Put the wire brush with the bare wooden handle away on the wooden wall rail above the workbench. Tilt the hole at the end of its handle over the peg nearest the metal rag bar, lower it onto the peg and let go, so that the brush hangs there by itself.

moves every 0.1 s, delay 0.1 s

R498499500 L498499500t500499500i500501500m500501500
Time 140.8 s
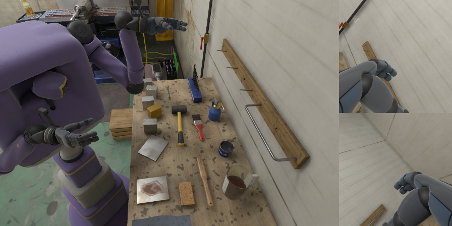C545 R435622355590500543542477412083t517489604i526592607m507592607e324667341 L507576438581504442445473421083t517511604i526408607m507408607e457643440

L502499495501501500500t500489501i500512500m500512500
L508500487503503501500
L514501479506505502500t500492501i500511500m500511500
L519502472509506503500t500494500i500504500m500504500
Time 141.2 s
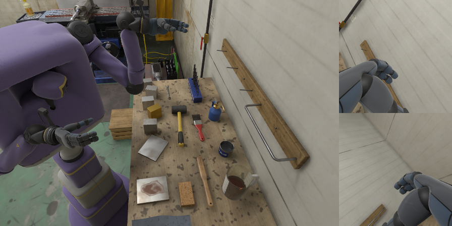C545 R435622355590500543542477412083t517489604i526592607m507592607e324667341 L509576434579507440443475422067t517501605i526418607m507418607e457643440

L522503468511508504500t500497500i500500499m500499500e506493500
L523503466512510504500t500491501i500505500m500502500e508491501
L521504468513511504500t500498500i500501500m500501500
L519505471514511505500t500489500i500508500m500505500
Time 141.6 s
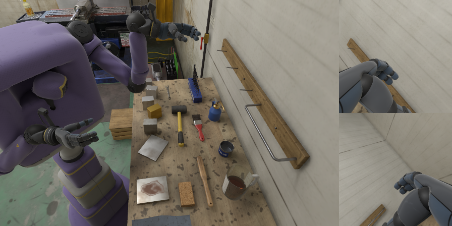C545 R435622354590500543542477412083t517489604i526592607m507592607e324667341 L519579419570523432434485426058t517495606i526422607m507422607e459640439

L518505473514510505500t500501500i500501500m500501500
L516505473513510505500t500492500i500508500m500504500
L514505474513511505500t500505500i500499500m500499500
L513505476513511504500m500499500
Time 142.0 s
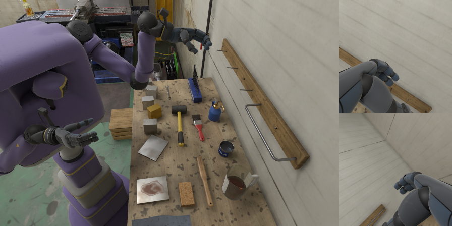C545 R435622355590500543542477412083t517489604i526592607m507592607e324667341 L528583405555544429422495437048t517490606i526426607m507426607e464633438

L513506477513511504500
L512507478514511505500e510484502
L511507478514511505500
L511508479513510505500
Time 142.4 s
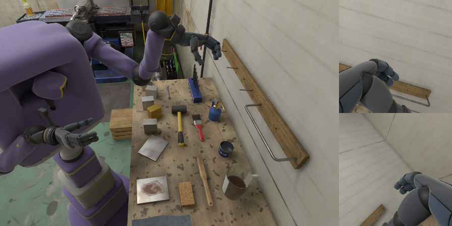C545 R435622355590500543542477412083t517489604i526592607m507592607e324667341 L532586396541560432414501449056t517495606i526424607m507424607e467628438

L509509478513510504500
L508509478513511504500
L508510479514511505500
L508511479514511505500
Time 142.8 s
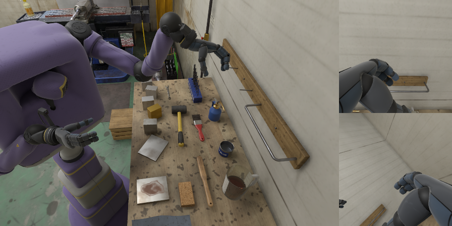C545 R435622355590500543542477412083t517489604i526592607m507592607e324667341 L537592387526576440407503464056t517495606i526424607m507424607e469621436

L507513478513510505500
L506514478513510504500
L505515479512510504500
L504515481511509504500
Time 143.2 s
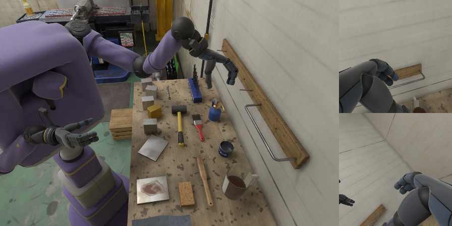C545 R435622355590500543542477412083t517489604i526592607m507592607e324667341 L540599377512588454402503480056t517495606i526424607m507424607e471613432

L502514484509507503500
L500511487507505502500
L500507492504503501500
hold
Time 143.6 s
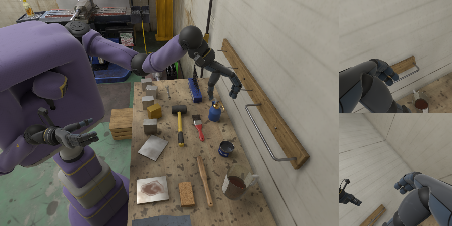C545 R435622354590500543542477412083t517489604i526592607m507592607e324667341 L541605371503594466400500490056t517496606i526424607m507424607e471607427

R499499501
hold
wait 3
L497497501
L496497501
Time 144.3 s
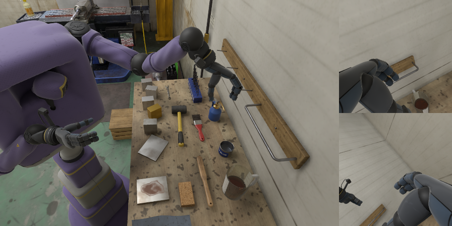C545 R435622355590500543542477412083t517489604i526592607m507592607e324667341 L541606371503594466400500490056t517496606i526424607m507424607e471607427

hold
hold
hold
L498499500
R498502500e501503499 L498502500e500501499
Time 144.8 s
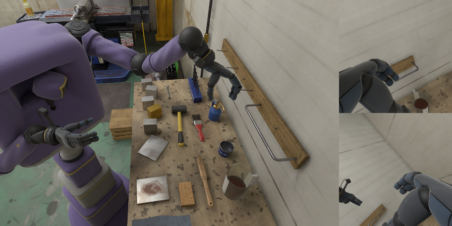C545 R435622355590500543542477412083t517489604i526592607m507592607e324667341 L541605371503594466400500490056t517496606i526424607m507424607e470608427

R498506500e501507499 L498506500e499506498
R499510500e501511499 L499510501e499511497
R499513501e502515499 L499513501e499514496
R499517501e502519499 L498516500e499518497
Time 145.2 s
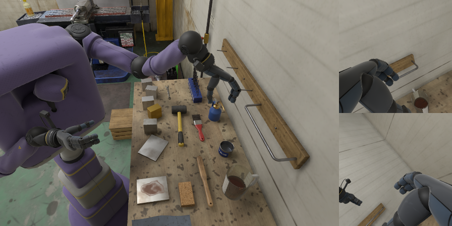C545 R435627355590500543542477412083t517489604i526592607m507592607e324672341 L541610371503594466400500490056t517496606i526424607m507424607e470613426

R498520500e501521499 L498520500e499521497
R498523500e499521501 L498522501e499523498
R498525500e498521502 L498524501e499524498
R499523501e499521501 L498522500e499523498
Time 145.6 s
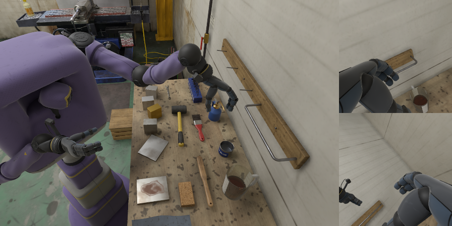C545 R435637355590500543542477412083t517489604i526592607m507592607e323681341 L541621371503594466400500490056t517496606i526424607m507424607e470623425

R499520501e501521500 L498520500e500521497
R499519500e502521499 L499519500e500520497
R499519500e501521499 L499519500e501520498
R498520500e501520499 L498519500e501521498
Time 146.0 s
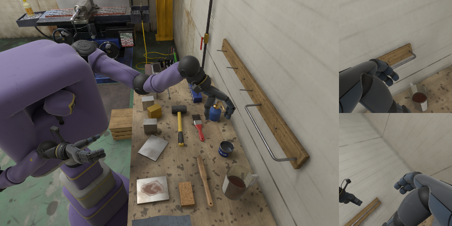C545 R435647354590500543542477412083t517489604i526592607m507592607e323690342 L541630370503594466400500490056t517496606i526424607m507424607e470633425

R498519501e501520499 L498518501e501520498
R499518501e502520498 L498518501e501520497
R499519500e502520499 L499519501e501520497
R499519500e501521499 L499519500e501521498
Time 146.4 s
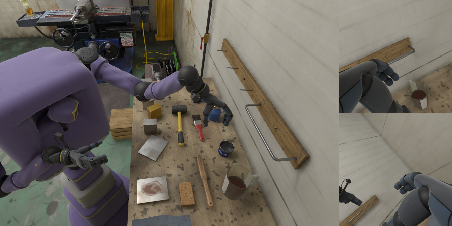C545 R435654355590500543542477412083t517489604i526592607m507592607e323697341 L541638371503594466400500490056t517496606i526424607m507424607e470640424

R498518500e502521499 L498518500e501520498
R498519501e501521499 L498519501e501521498
R499520500e501521499 L498520501e501522497
R499519500e502521499 L499519500e501521497
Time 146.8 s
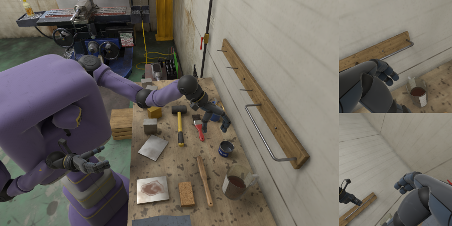C545 R435664355590500543542477412083t517489604i526592607m507592607e323706342 L541647371503594466400500490056t517496606i526424607m507424607e470650424

R499520500e502521499 L499519500e502521497
R499520501e502521499 L499519500e502521498
R499520501e501521499 L498520501e502522498
R499519500e502521499 L498519501e502522497
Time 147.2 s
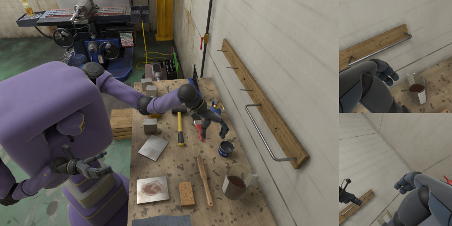C545 R435673355590500543542477412083t517489604i526592607m507592607e323716341 L541656370503594466400500490056t517496606i526424607m507424607e471661423

R499519500e502521499 L499519501e502522497
R498519500e501521499 L499519500e502521497
R498519500e501521500 L498519500e502522497
R499519500e502521499 L498518500e502522496
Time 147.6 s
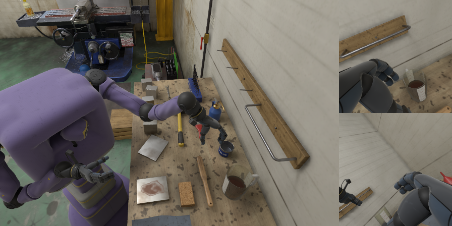C545 R435683354590500543542477412083t517489604i526592607m507592607e323727342 L541666370503594466400500490056t517496606i526424607m507424607e472674422

R499518501e503521499 L498518500e503521496
R499518501e502521499 L498518500e503522497
R499519500e502521499 L499518501e503522497
R499520500e501521499 L499519501e503523496
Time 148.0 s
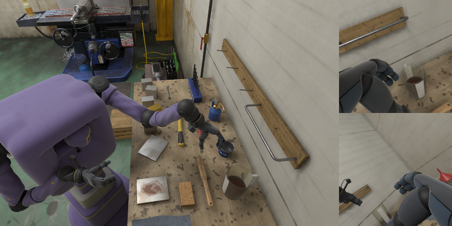C545 R435692354590500543542477412083t517489604i526592607m507592607e324736341 L541675370503594466400500490056t517496606i526424607m507424607e473684420

R498519501e501521499 L498518500e503523496
R498518501e502521499 L498518500e503522496
R499517501e503521498 L498516501e503521495
R499514501e505521497 L498513501e504519494
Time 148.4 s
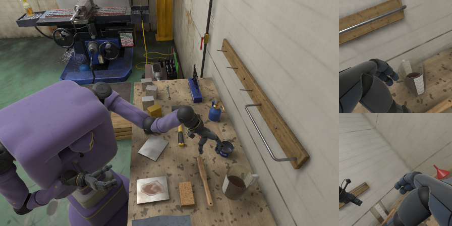C545 R435700355590500543542477412083t517489604i526592607m507592607e324746341 L541684371503594466400500490056t517496606i526424607m507424607e474695419

R498509501e505516497 L498509501e503514495
R498505500e503510498 L498505501e502508496
Le500502497
hold
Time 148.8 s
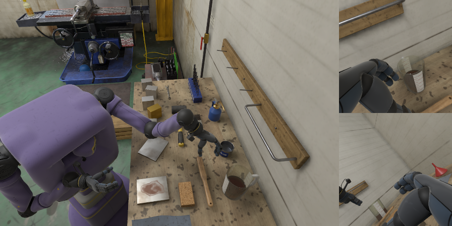C545 R435703355590500543542477412083t517489604i526592607m507592607e325750341 L541686371503594466400500490056t517496606i526424607m507424607e475699418

R499500501
hold
hold
hold
L499498500e505498507
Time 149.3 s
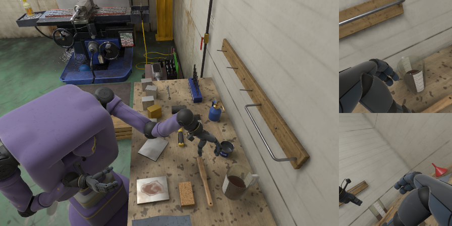C545 R435703355590500543542477412083t517489604i526592607m507592607e325750341 L541686371503594466400500490056t517496606i526424607m507424607e475699417

Le510496517
Le511494522
Le511492522
Le510491522
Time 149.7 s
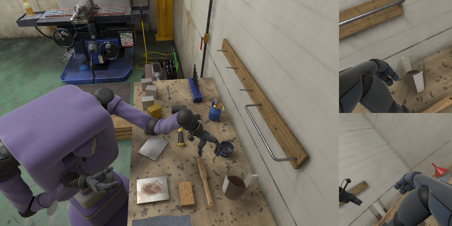C545 R435703355590500543542477412083t517489604i526592607m507592607e325751341 L541686371503594466400500490056t517496606i526424607m507424607e480697426

L498499500e509489521
Le509487520
Le508487519
Le507486518
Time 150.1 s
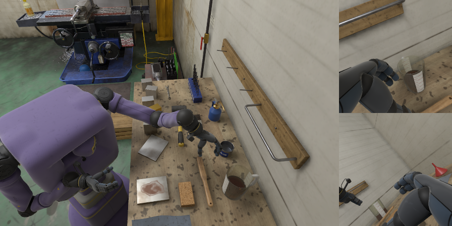C545 R435703355590500543542477412083t517489604i526592607m507592607e325750341 L541686371503594466400500490056t517496606i526424607m507424607e483693433

Le506485518
Le506483517
L499499500500501500500e505482516
Le504481514
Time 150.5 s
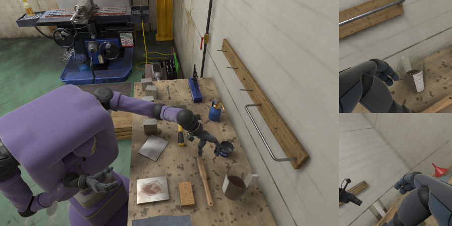C545 R435703355590500543542477412083t517489604i526592607m507592607e325751341 L541686371503594466400500490056t517496606i526424607m507424607e487684443

L498498500e503481512
Le502481511
Le501481511
Le501480509
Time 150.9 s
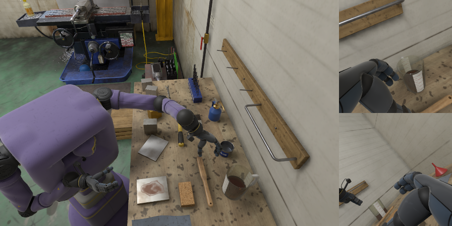C545 R435703355590500543542477412083t517489604i526592607m507592607e325751341 L541686371503594466400500491056t517496606i526424607m507424607e488678447

Le500480507
Le499481507
Le499482505
hold
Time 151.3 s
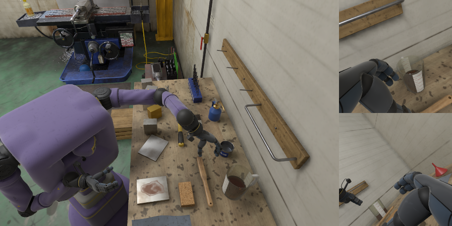C545 R435703355590500543542477412083t517489604i526592607m507592607e325750341 L541686371503594466400500491056t517496606i526424607m507424607e488668452

hold
hold
L498509498499500500500i500501500
L498521497t500494500i500505500m500503500
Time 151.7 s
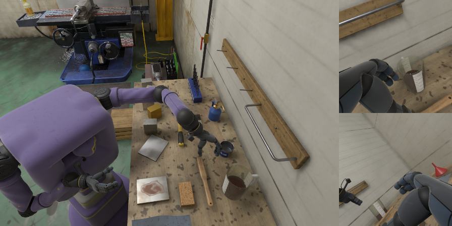C545 R435703355590500543542477412083t517489604i526592607m507592607e325751341 L541687371503594466400500491056t517496606i526424607m507424607e488668452

L498534496498500500500t500498500i500502500m500502500e500515504
L498543496496500500500t500492500i500506500m500503500e500518506
L498547497496500499500t500501500i500499500m500499500
L498548498497500499500i500499500m500499500
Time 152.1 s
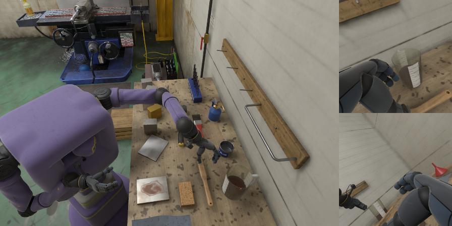C545 R435703355590500543542477412083t517489604i526592607m507592607e325750341 L540703369503592462400500491048t517491606i526427607m507427607e488676455

L498547499497500500500
L498545499497500500500
L498538500
L498528500e499510497
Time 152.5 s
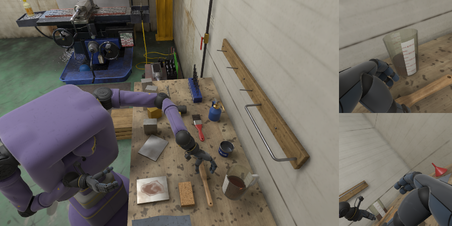C545 R435703355590500543542477412083t517489604i526592607m507592607e325750341 L540722368503591458400499491052t517493606i526426607m507426607e487683456

L499518500
L499510500
L499504500
L499500500
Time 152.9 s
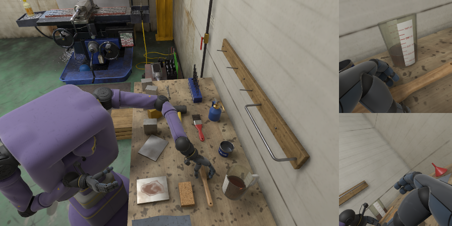C545 R435703355590500543542477412083t517489604i526592607m507592607e325750341 L540732368504591458400499491052t517493606i526426607m507426607e487687456

hold
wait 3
Lt500497500i500505500m500505500
hold
Lt500497500i500505500m500505500
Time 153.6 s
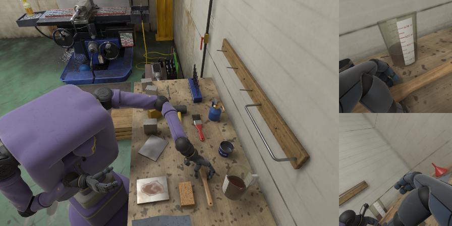C545 R435703355590500543542477412083t517489604i526592607m507592607e325750341 L540732368504591458400499490049t517492606i526428607m507428607e486687456

Lt500497500i500505500m500505500
Lt500497500i500505500m500505500
Lt500497500i500505500m500505500
Lt500496500i500505500m500505500
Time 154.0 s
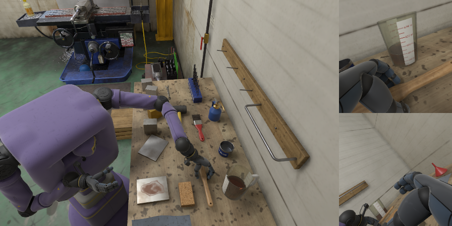C545 R435703355590500543542477412083t517489604i526592607m507592607e325750341 L540732368504591458400499490039t517489606i526434607m507434607e486687456

Lt500496500i500505500m500505500
Lt500496500i500505500m500505500
Lt500495500i500506500m500506500
Lt500495500i500506500m500506500
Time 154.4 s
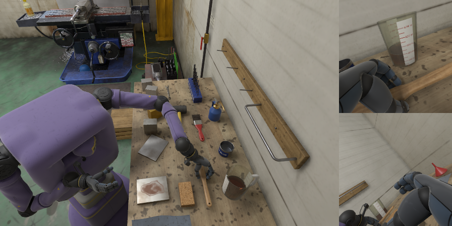C545 R435703355590500543542477412083t517489604i526592607m507592607e325750341 L540732368504591458400500490028t517484606i526441607m507441607e486687456

Lt500499500i500506500m500501500
Li500506499
Li500507499m500499499
hold
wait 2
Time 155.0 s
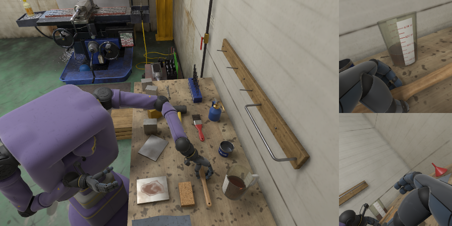C545 R435703355590500543542477412083t517489604i526592607m507592607e325750341 L540732368504591458400499490027t517485606i526443607m507443607e486687456

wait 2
Lt500492499i500504499m500503499
Lt501481496i500511496m500507498
Lt502472492i500517492m500510496
Lt502470490i500519491m500511495
Li500520491m500512496
hold
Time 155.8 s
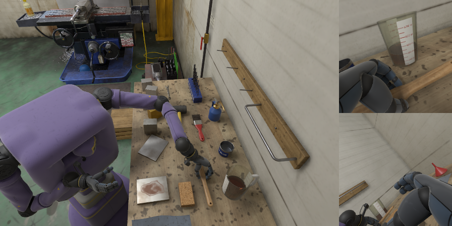C545 R435703355590500543542477412083t517489604i526592607m507592607e325750341 L540732368504591458400499490023t518483606i526444607m507444607e486687456

hold
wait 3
L499497500
hold
hold
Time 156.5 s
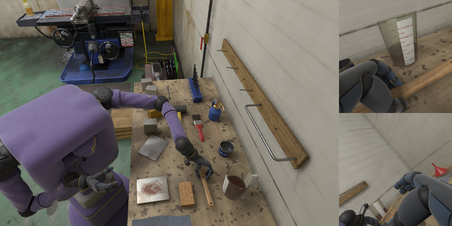C545 R435703355590500543542477412083t517489604i526592607m507592607e325750341 L540732368504591458400500490023t518482606i526444607m507444607e486687455

hold
L500490506
L501481513t500472491
L502473520498502498500
L502470524496506496500
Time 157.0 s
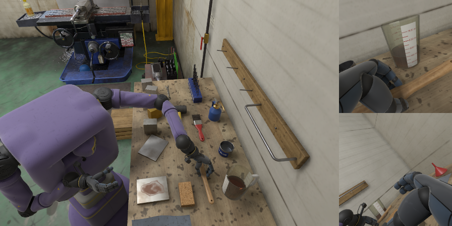C545 R435703355590500543542477412083t517489604i526592607m507592607e325750341 L541727372504590458400500491023t518482606i526444607m507444607e486684461

L503469527493510494500
L503470527491512493500
L503472527490512492500
L503474526488512492500
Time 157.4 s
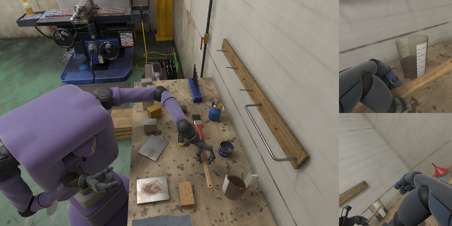C545 R435703355590500543542477412083t517489604i526592607m507592607e325750341 L543716382505586449400507503023t518482606i526444607m507444607e484682474

L503475525487512492500
L503476526486511493500
L502476526485508493500
L503476526484505492500
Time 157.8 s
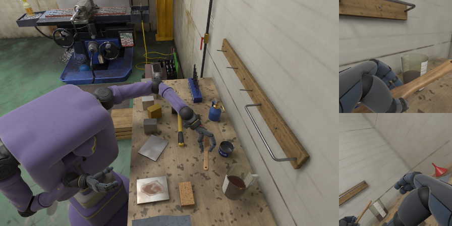C545 R435703355590500543542477412083t517489604i526592607m507592607e325750341 L545705392503573432404521518023t518482606i526444607m507444607e478680489

L502479523485503492500t499472490m500512495
L502482521486501493500
L501483520485499494500
L501483521485496494500
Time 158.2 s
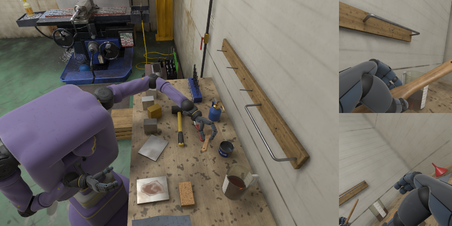C545 R435703355590500543542477412083t517489604i526592607m507592607e325750341 L547696402507555417408535516023t518482606i526444607m507444607e473678497

L500484519485494494500
L500486516486493494500
L501487515486492494500
L500488514486490494500
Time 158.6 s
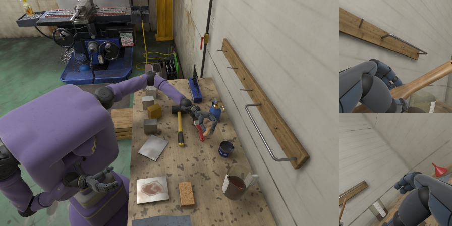C545 R435703355590500543542477412083t517489604i526592607m507592607e325750341 L549690411518534408411545500023t518482605i526444607m507444607e469677503

L500488514486489495500
L500489514487488495500
L500489513487488495500
L500490512487487496500
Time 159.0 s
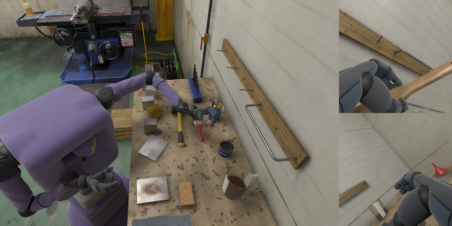C545 R435703355590500543542477412083t517489604i526592607m507592607e325750341 L551685417535513407416549475023t518482605i526444607m507444607e467677504

L500491511487487496500
L500491510488486496500
L500492509488486497500
L500492509488486497500e507512490
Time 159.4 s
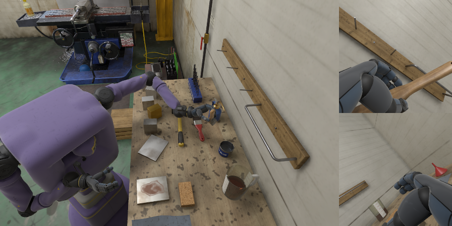C545 R435703355590500543542477412083t517489604i526592607m507592607e325750341 L552681423553494416427546450023t518482605i526444607m507444607e468678503

L501492509489485497500e508512489
L501493509489484498500
L501491507489485498500
L501493506490485499500
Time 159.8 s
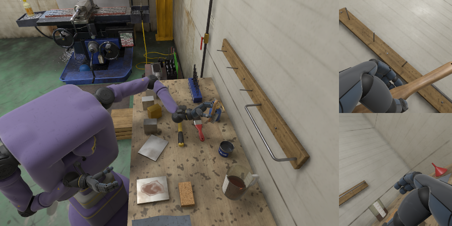C545 R435703355590500543542477412083t517489604i526592607m507592607e325750341 L554678428572477435444536425023t517482605i526444607m507444607e472683498

L501494506490484499500
L501495505490484500500
L502495504491484501500
L503496504491483501500
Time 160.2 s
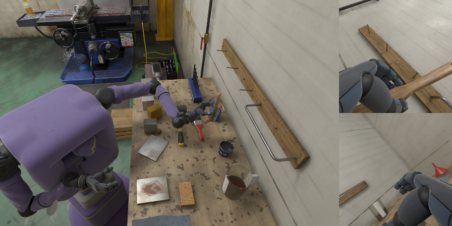C545 R435703355590500543542477412083t517489604i526592607m507592607e325750341 L555676431584469455462526411023t517482605i526444607m507444607e475687492

L503498502491483502500
L503499500492483502500
L503500499493483502500
L503501497494485502500e508516468
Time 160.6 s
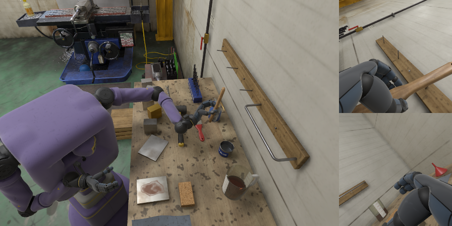C545 R435703355590500543542477412083t517489604i526592607m507592607e325750341 L557676432593468482485513402023t517482605i526444607m507444607e480692481

L503503496496487502500
L502504496497490501500t499472491i500520490e503513474
L501501496498493500500e502510479
hold
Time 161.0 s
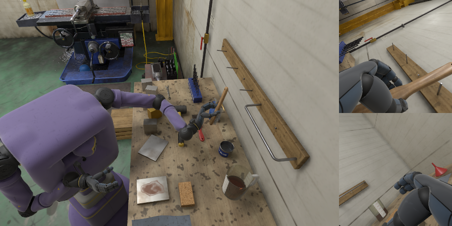C545 R435703355590500543542477412083t517489604i526592607m507592607e325751341 L559678432595470503505506400023t517482605i526444607m507444607e482697469

L499499499499499500500
hold
L498498500
hold
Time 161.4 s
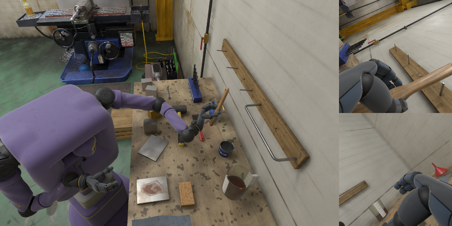C545 R435703355590500543542477412083t517489604i526592607m507592607e325751341 L560679431595471506508505400023t517483605i526444607m507444607e482699466

hold
hold
L498498500
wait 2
L503499501
L510500503499500498500
L514501504498500497500e499507488
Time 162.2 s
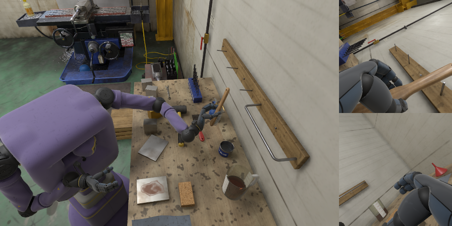C545 R435703355590500543542477412083t517489604i526592607m507592607e325751341 L561679431595470506508504400023t517483605i526444607m507444607e482699466

L515501504498500497500
L513501504499501498500
L510499503499501498500
L505499502
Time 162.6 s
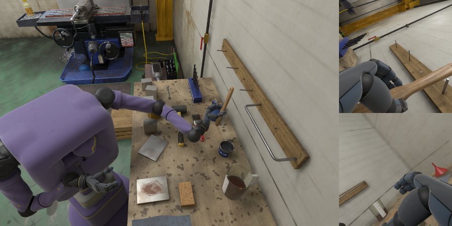C545 R435703355590500543542477412083t517489604i526592607m507592607e325750341 L568680433594467507508502400023t517483605i526445606m507444607e482700462

hold
hold
hold
L501499500
L505499501
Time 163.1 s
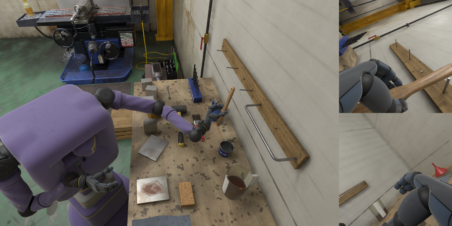C545 R435703355590500543542477412083t517489604i526592607m507592607e325750341 L569680433594466507507501400022t517483605i526445606m507444607e482700461

L506499501
L505499501
L505498501t503472491i500519491
L506498501
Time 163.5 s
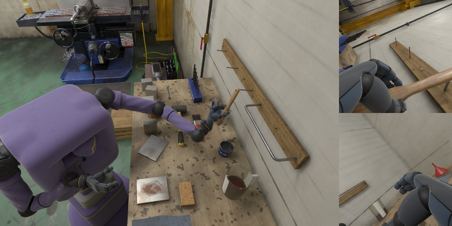C545 R435703355590500543542477412083t517489604i526592607m507592607e325750341 L573681434594466507507501400021t514482605i526445606m507445606e483700458

L506499501
L505499500
L504499500
L503499501
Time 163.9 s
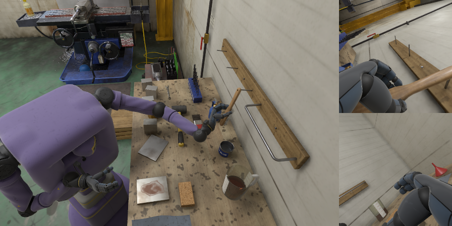C545 R435703355590500543542477412083t517489604i526592607m507592607e325750341 L576681434594466507507501400022t515482605i526445606m507445606e483700456

L501499502
L500498502
L499497501
L499497499t504472491
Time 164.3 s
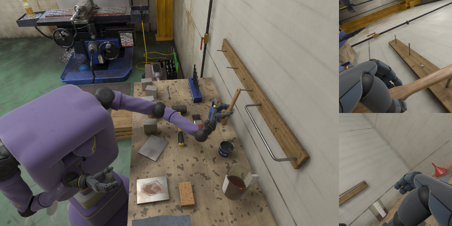C545 R435703355590500543542477412083t517489604i526592607m507592607e325750341 L577682435594466506507501400022t515482605i526445606m507445606e483699455

L499498497
L499498497
L499499499
L499499501
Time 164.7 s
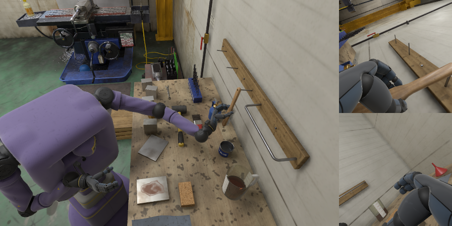C545 R435703355590500543542477412083t517489604i526592607m507592607e325750341 L577682434594466507507501400022t516482605i526445606m507445606e483699454

L500498502
L501498501
L502498500t505471491
L502498500
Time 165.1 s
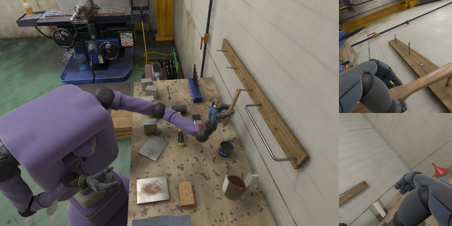C545 R435703355590500543542477412083t517489604i526592607m507592607e325750341 L578682434594466506507501400022t516482605i526445606m507445606e483699453

L501498501
hold
hold
L495497500
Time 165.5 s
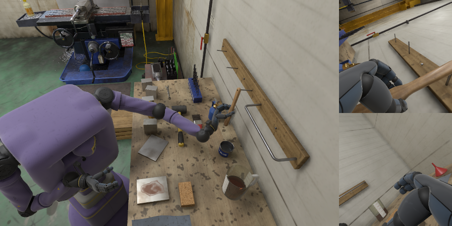C545 R435703355590500543542477412083t517489604i526592607m507592607e325750341 L579682434594466506507501400022t516482605i526445606m507445606e483699452

L492497500
L491496501
L492496500
L494497499
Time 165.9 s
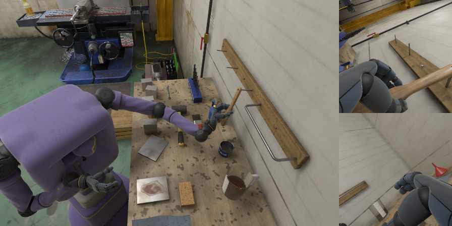C545 R435703355590500543542477412083t517489604i526592607m507592607e325750341 L576682435594467506507501400021t516482605i526445606m507445606e483700455

hold
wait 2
L499497501
L501498501
L502498500
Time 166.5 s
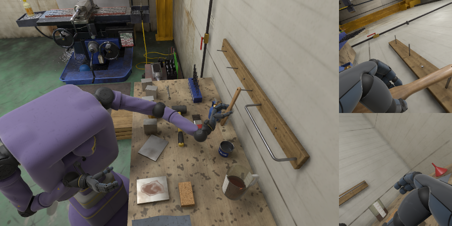C545 R435703355590500543542477412083t517489604i526592607m507592607e325750341 L577682435594466507507501400021t516482605i526445606m507445606e483700455

L503498500
L503498500
L502499500
L500499500
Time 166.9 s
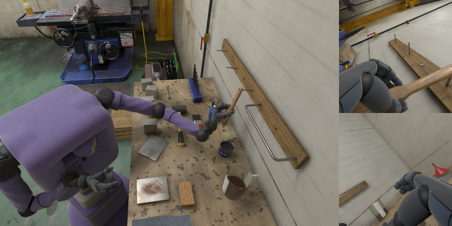C545 R435703355590500543542477412083t517489604i526592607m507592607e325750341 L579682435594466506507501400021t516482605i526445606m507445606e483699453

hold
hold
L500497500
L502498501
L504499501
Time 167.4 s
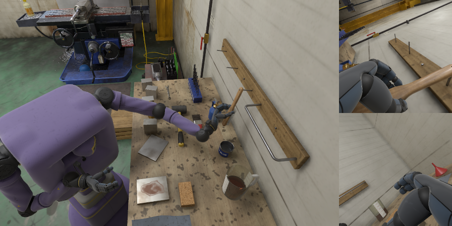C545 R435703355590500543542477412083t517489604i526592607m507592607e325750341 L579682435594466507507501400021t516482605i526445606m507445606e483699452

L505499501
L505499500
L506499500500500499500
L507499501500500498500
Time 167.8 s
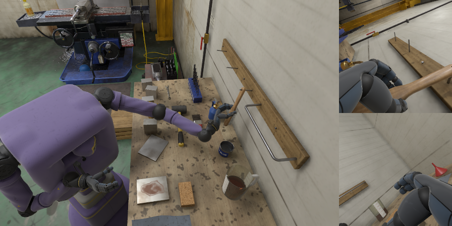C545 R435703355590500543542477412083t517489604i526592607m507592607e325750341 L582683435594466507507501400021t516482605i526445606m507445606e484697448

L506499501500500498500t506471491
L505500501500500498500
L503500500500500498500
L500500500
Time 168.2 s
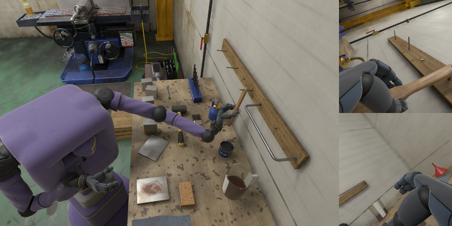C545 R435703355590500543542477412083t517489604i526592607m507592607e325750341 L586683435593464507507501400021t517482605i526445606m507445606e484695443

L498499501
hold
hold
hold
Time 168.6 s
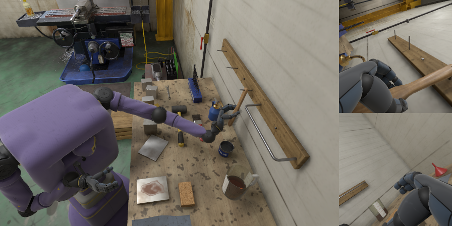C545 R435703355590500543542477412083t517489604i526592607m507592607e325750341 L586684435593463507508501400021t517482605i526445606m507445606e484695440

L497499500t502485497i500510496m500506498
Lt499500500i500501500m500501500
Lt500502500i500498500m500498500
Lt500503500i500496500m500496500
Lt500508500i500488500m500488500
Lt500513499i500480499m500484500
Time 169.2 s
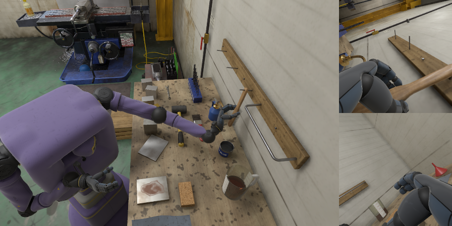C545 R435703355590500543542477412083t517489604i526592607m507592607e325750341 L586684435593463507508501400027t517485606i526443607m507443607e484695441

Lt500508500i500486500
Lt500503500
Lt500499500i500498500
Lt500498500
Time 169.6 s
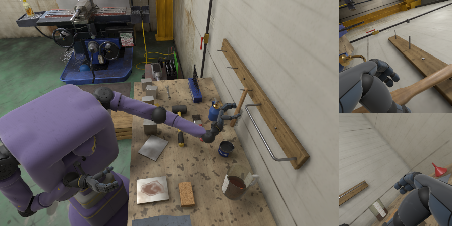C545 R435703355590500543542477412083t517489604i526592607m507592607e325750341 L586684435593463507508501400053t517495606i526427607m507427607e484695441

L495496500
L490494499
L483490498
L476485496e500506527
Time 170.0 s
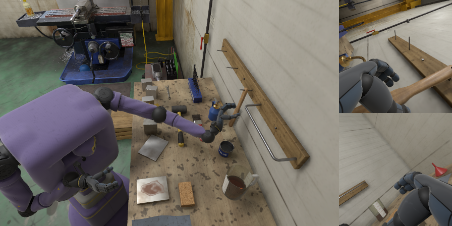C545 R435703355590500543542477412083t517489604i526592607m507592607e325750341 L585683435593463507508501400051t517493606i526427607m507427607e484696444

L470481494e499503528
L466476492e499501525
L464472491
L464470491
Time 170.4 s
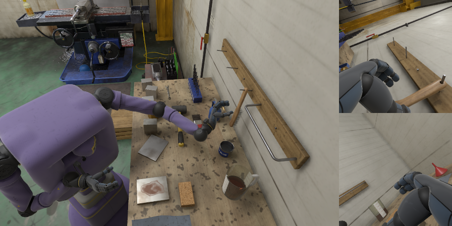C545 R435703355590500543542477412083t517489604i526592607m507592607e325751341 L571674432593463507507501400051t517493606i526427607m507427607e483698459

L469473492e499501507
L476477494e499503502
L485485496
hold
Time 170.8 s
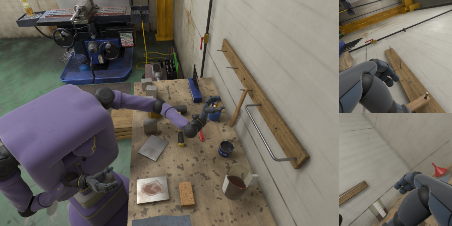C545 R435703355590500543542477412083t517489604i526592607m507592607e325751341 L560665430593463507507501400051t517493606i526427607m507427607e483698462

hold
L498498500
hold
hold
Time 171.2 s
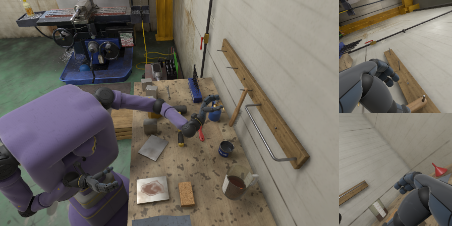C545 R435703355590500543542477412083t517489604i526592607m507592607e325751341 L559664429593463507507501400051t517493606i526427607m507427607e483698462

hold
hold
hold
hold
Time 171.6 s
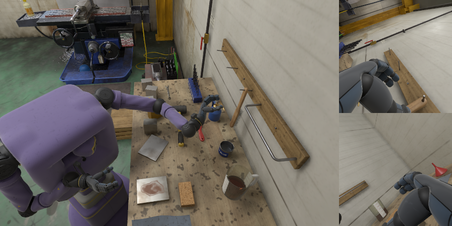C545 R435703355590500543542477412083t517489604i526592607m507592607e325751341 L559664429593463507507501400051t517493606i526427607m507427607e483698462

hold
hold
hold
hold
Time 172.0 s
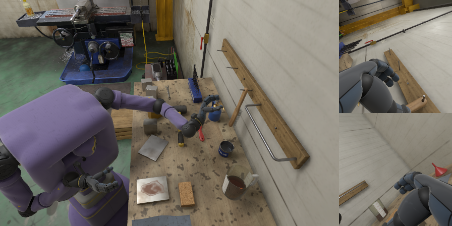C545 R435703355590500543542477412083t517489604i526592607m507592607e325751341 L559664429593463507507501400051t517493606i526427607m507427607e483698462

hold
hold
hold
hold
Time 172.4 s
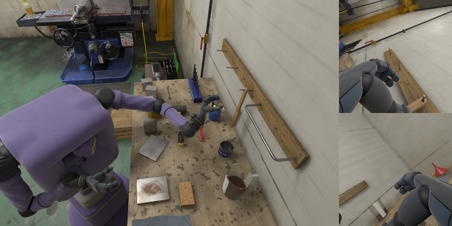C545 R435703355590500543542477412083t517489604i526592607m507592607e325751341 L559664429593463507507501400051t517493606i526427607m507427607e483698462

hold
hold
hold
hold
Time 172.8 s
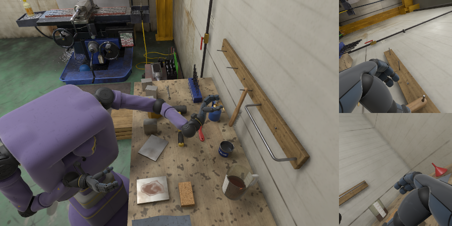C545 R435703355590500543542477412083t517489604i526592607m507592607e325751341 L559664429593463507507501400051t517493606i526427607m507427607e483698462

hold
hold
hold
hold
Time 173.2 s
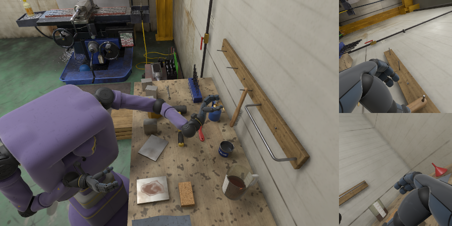C545 R435703355590500543542477412083t517489604i526592607m507592607e325751341 L559664429593463507507501400051t517493606i526427607m507427607e483698462

hold
hold
hold
hold
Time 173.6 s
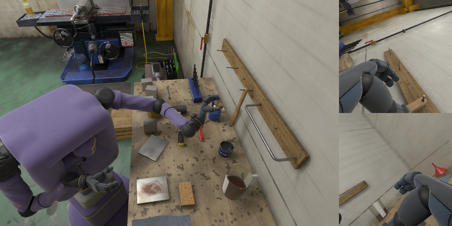C545 R435703355590500543542477412083t517489604i526592607m507592607e325751341 L559664429593463507507501400051t517493606i526427607m507427607e483698462

done
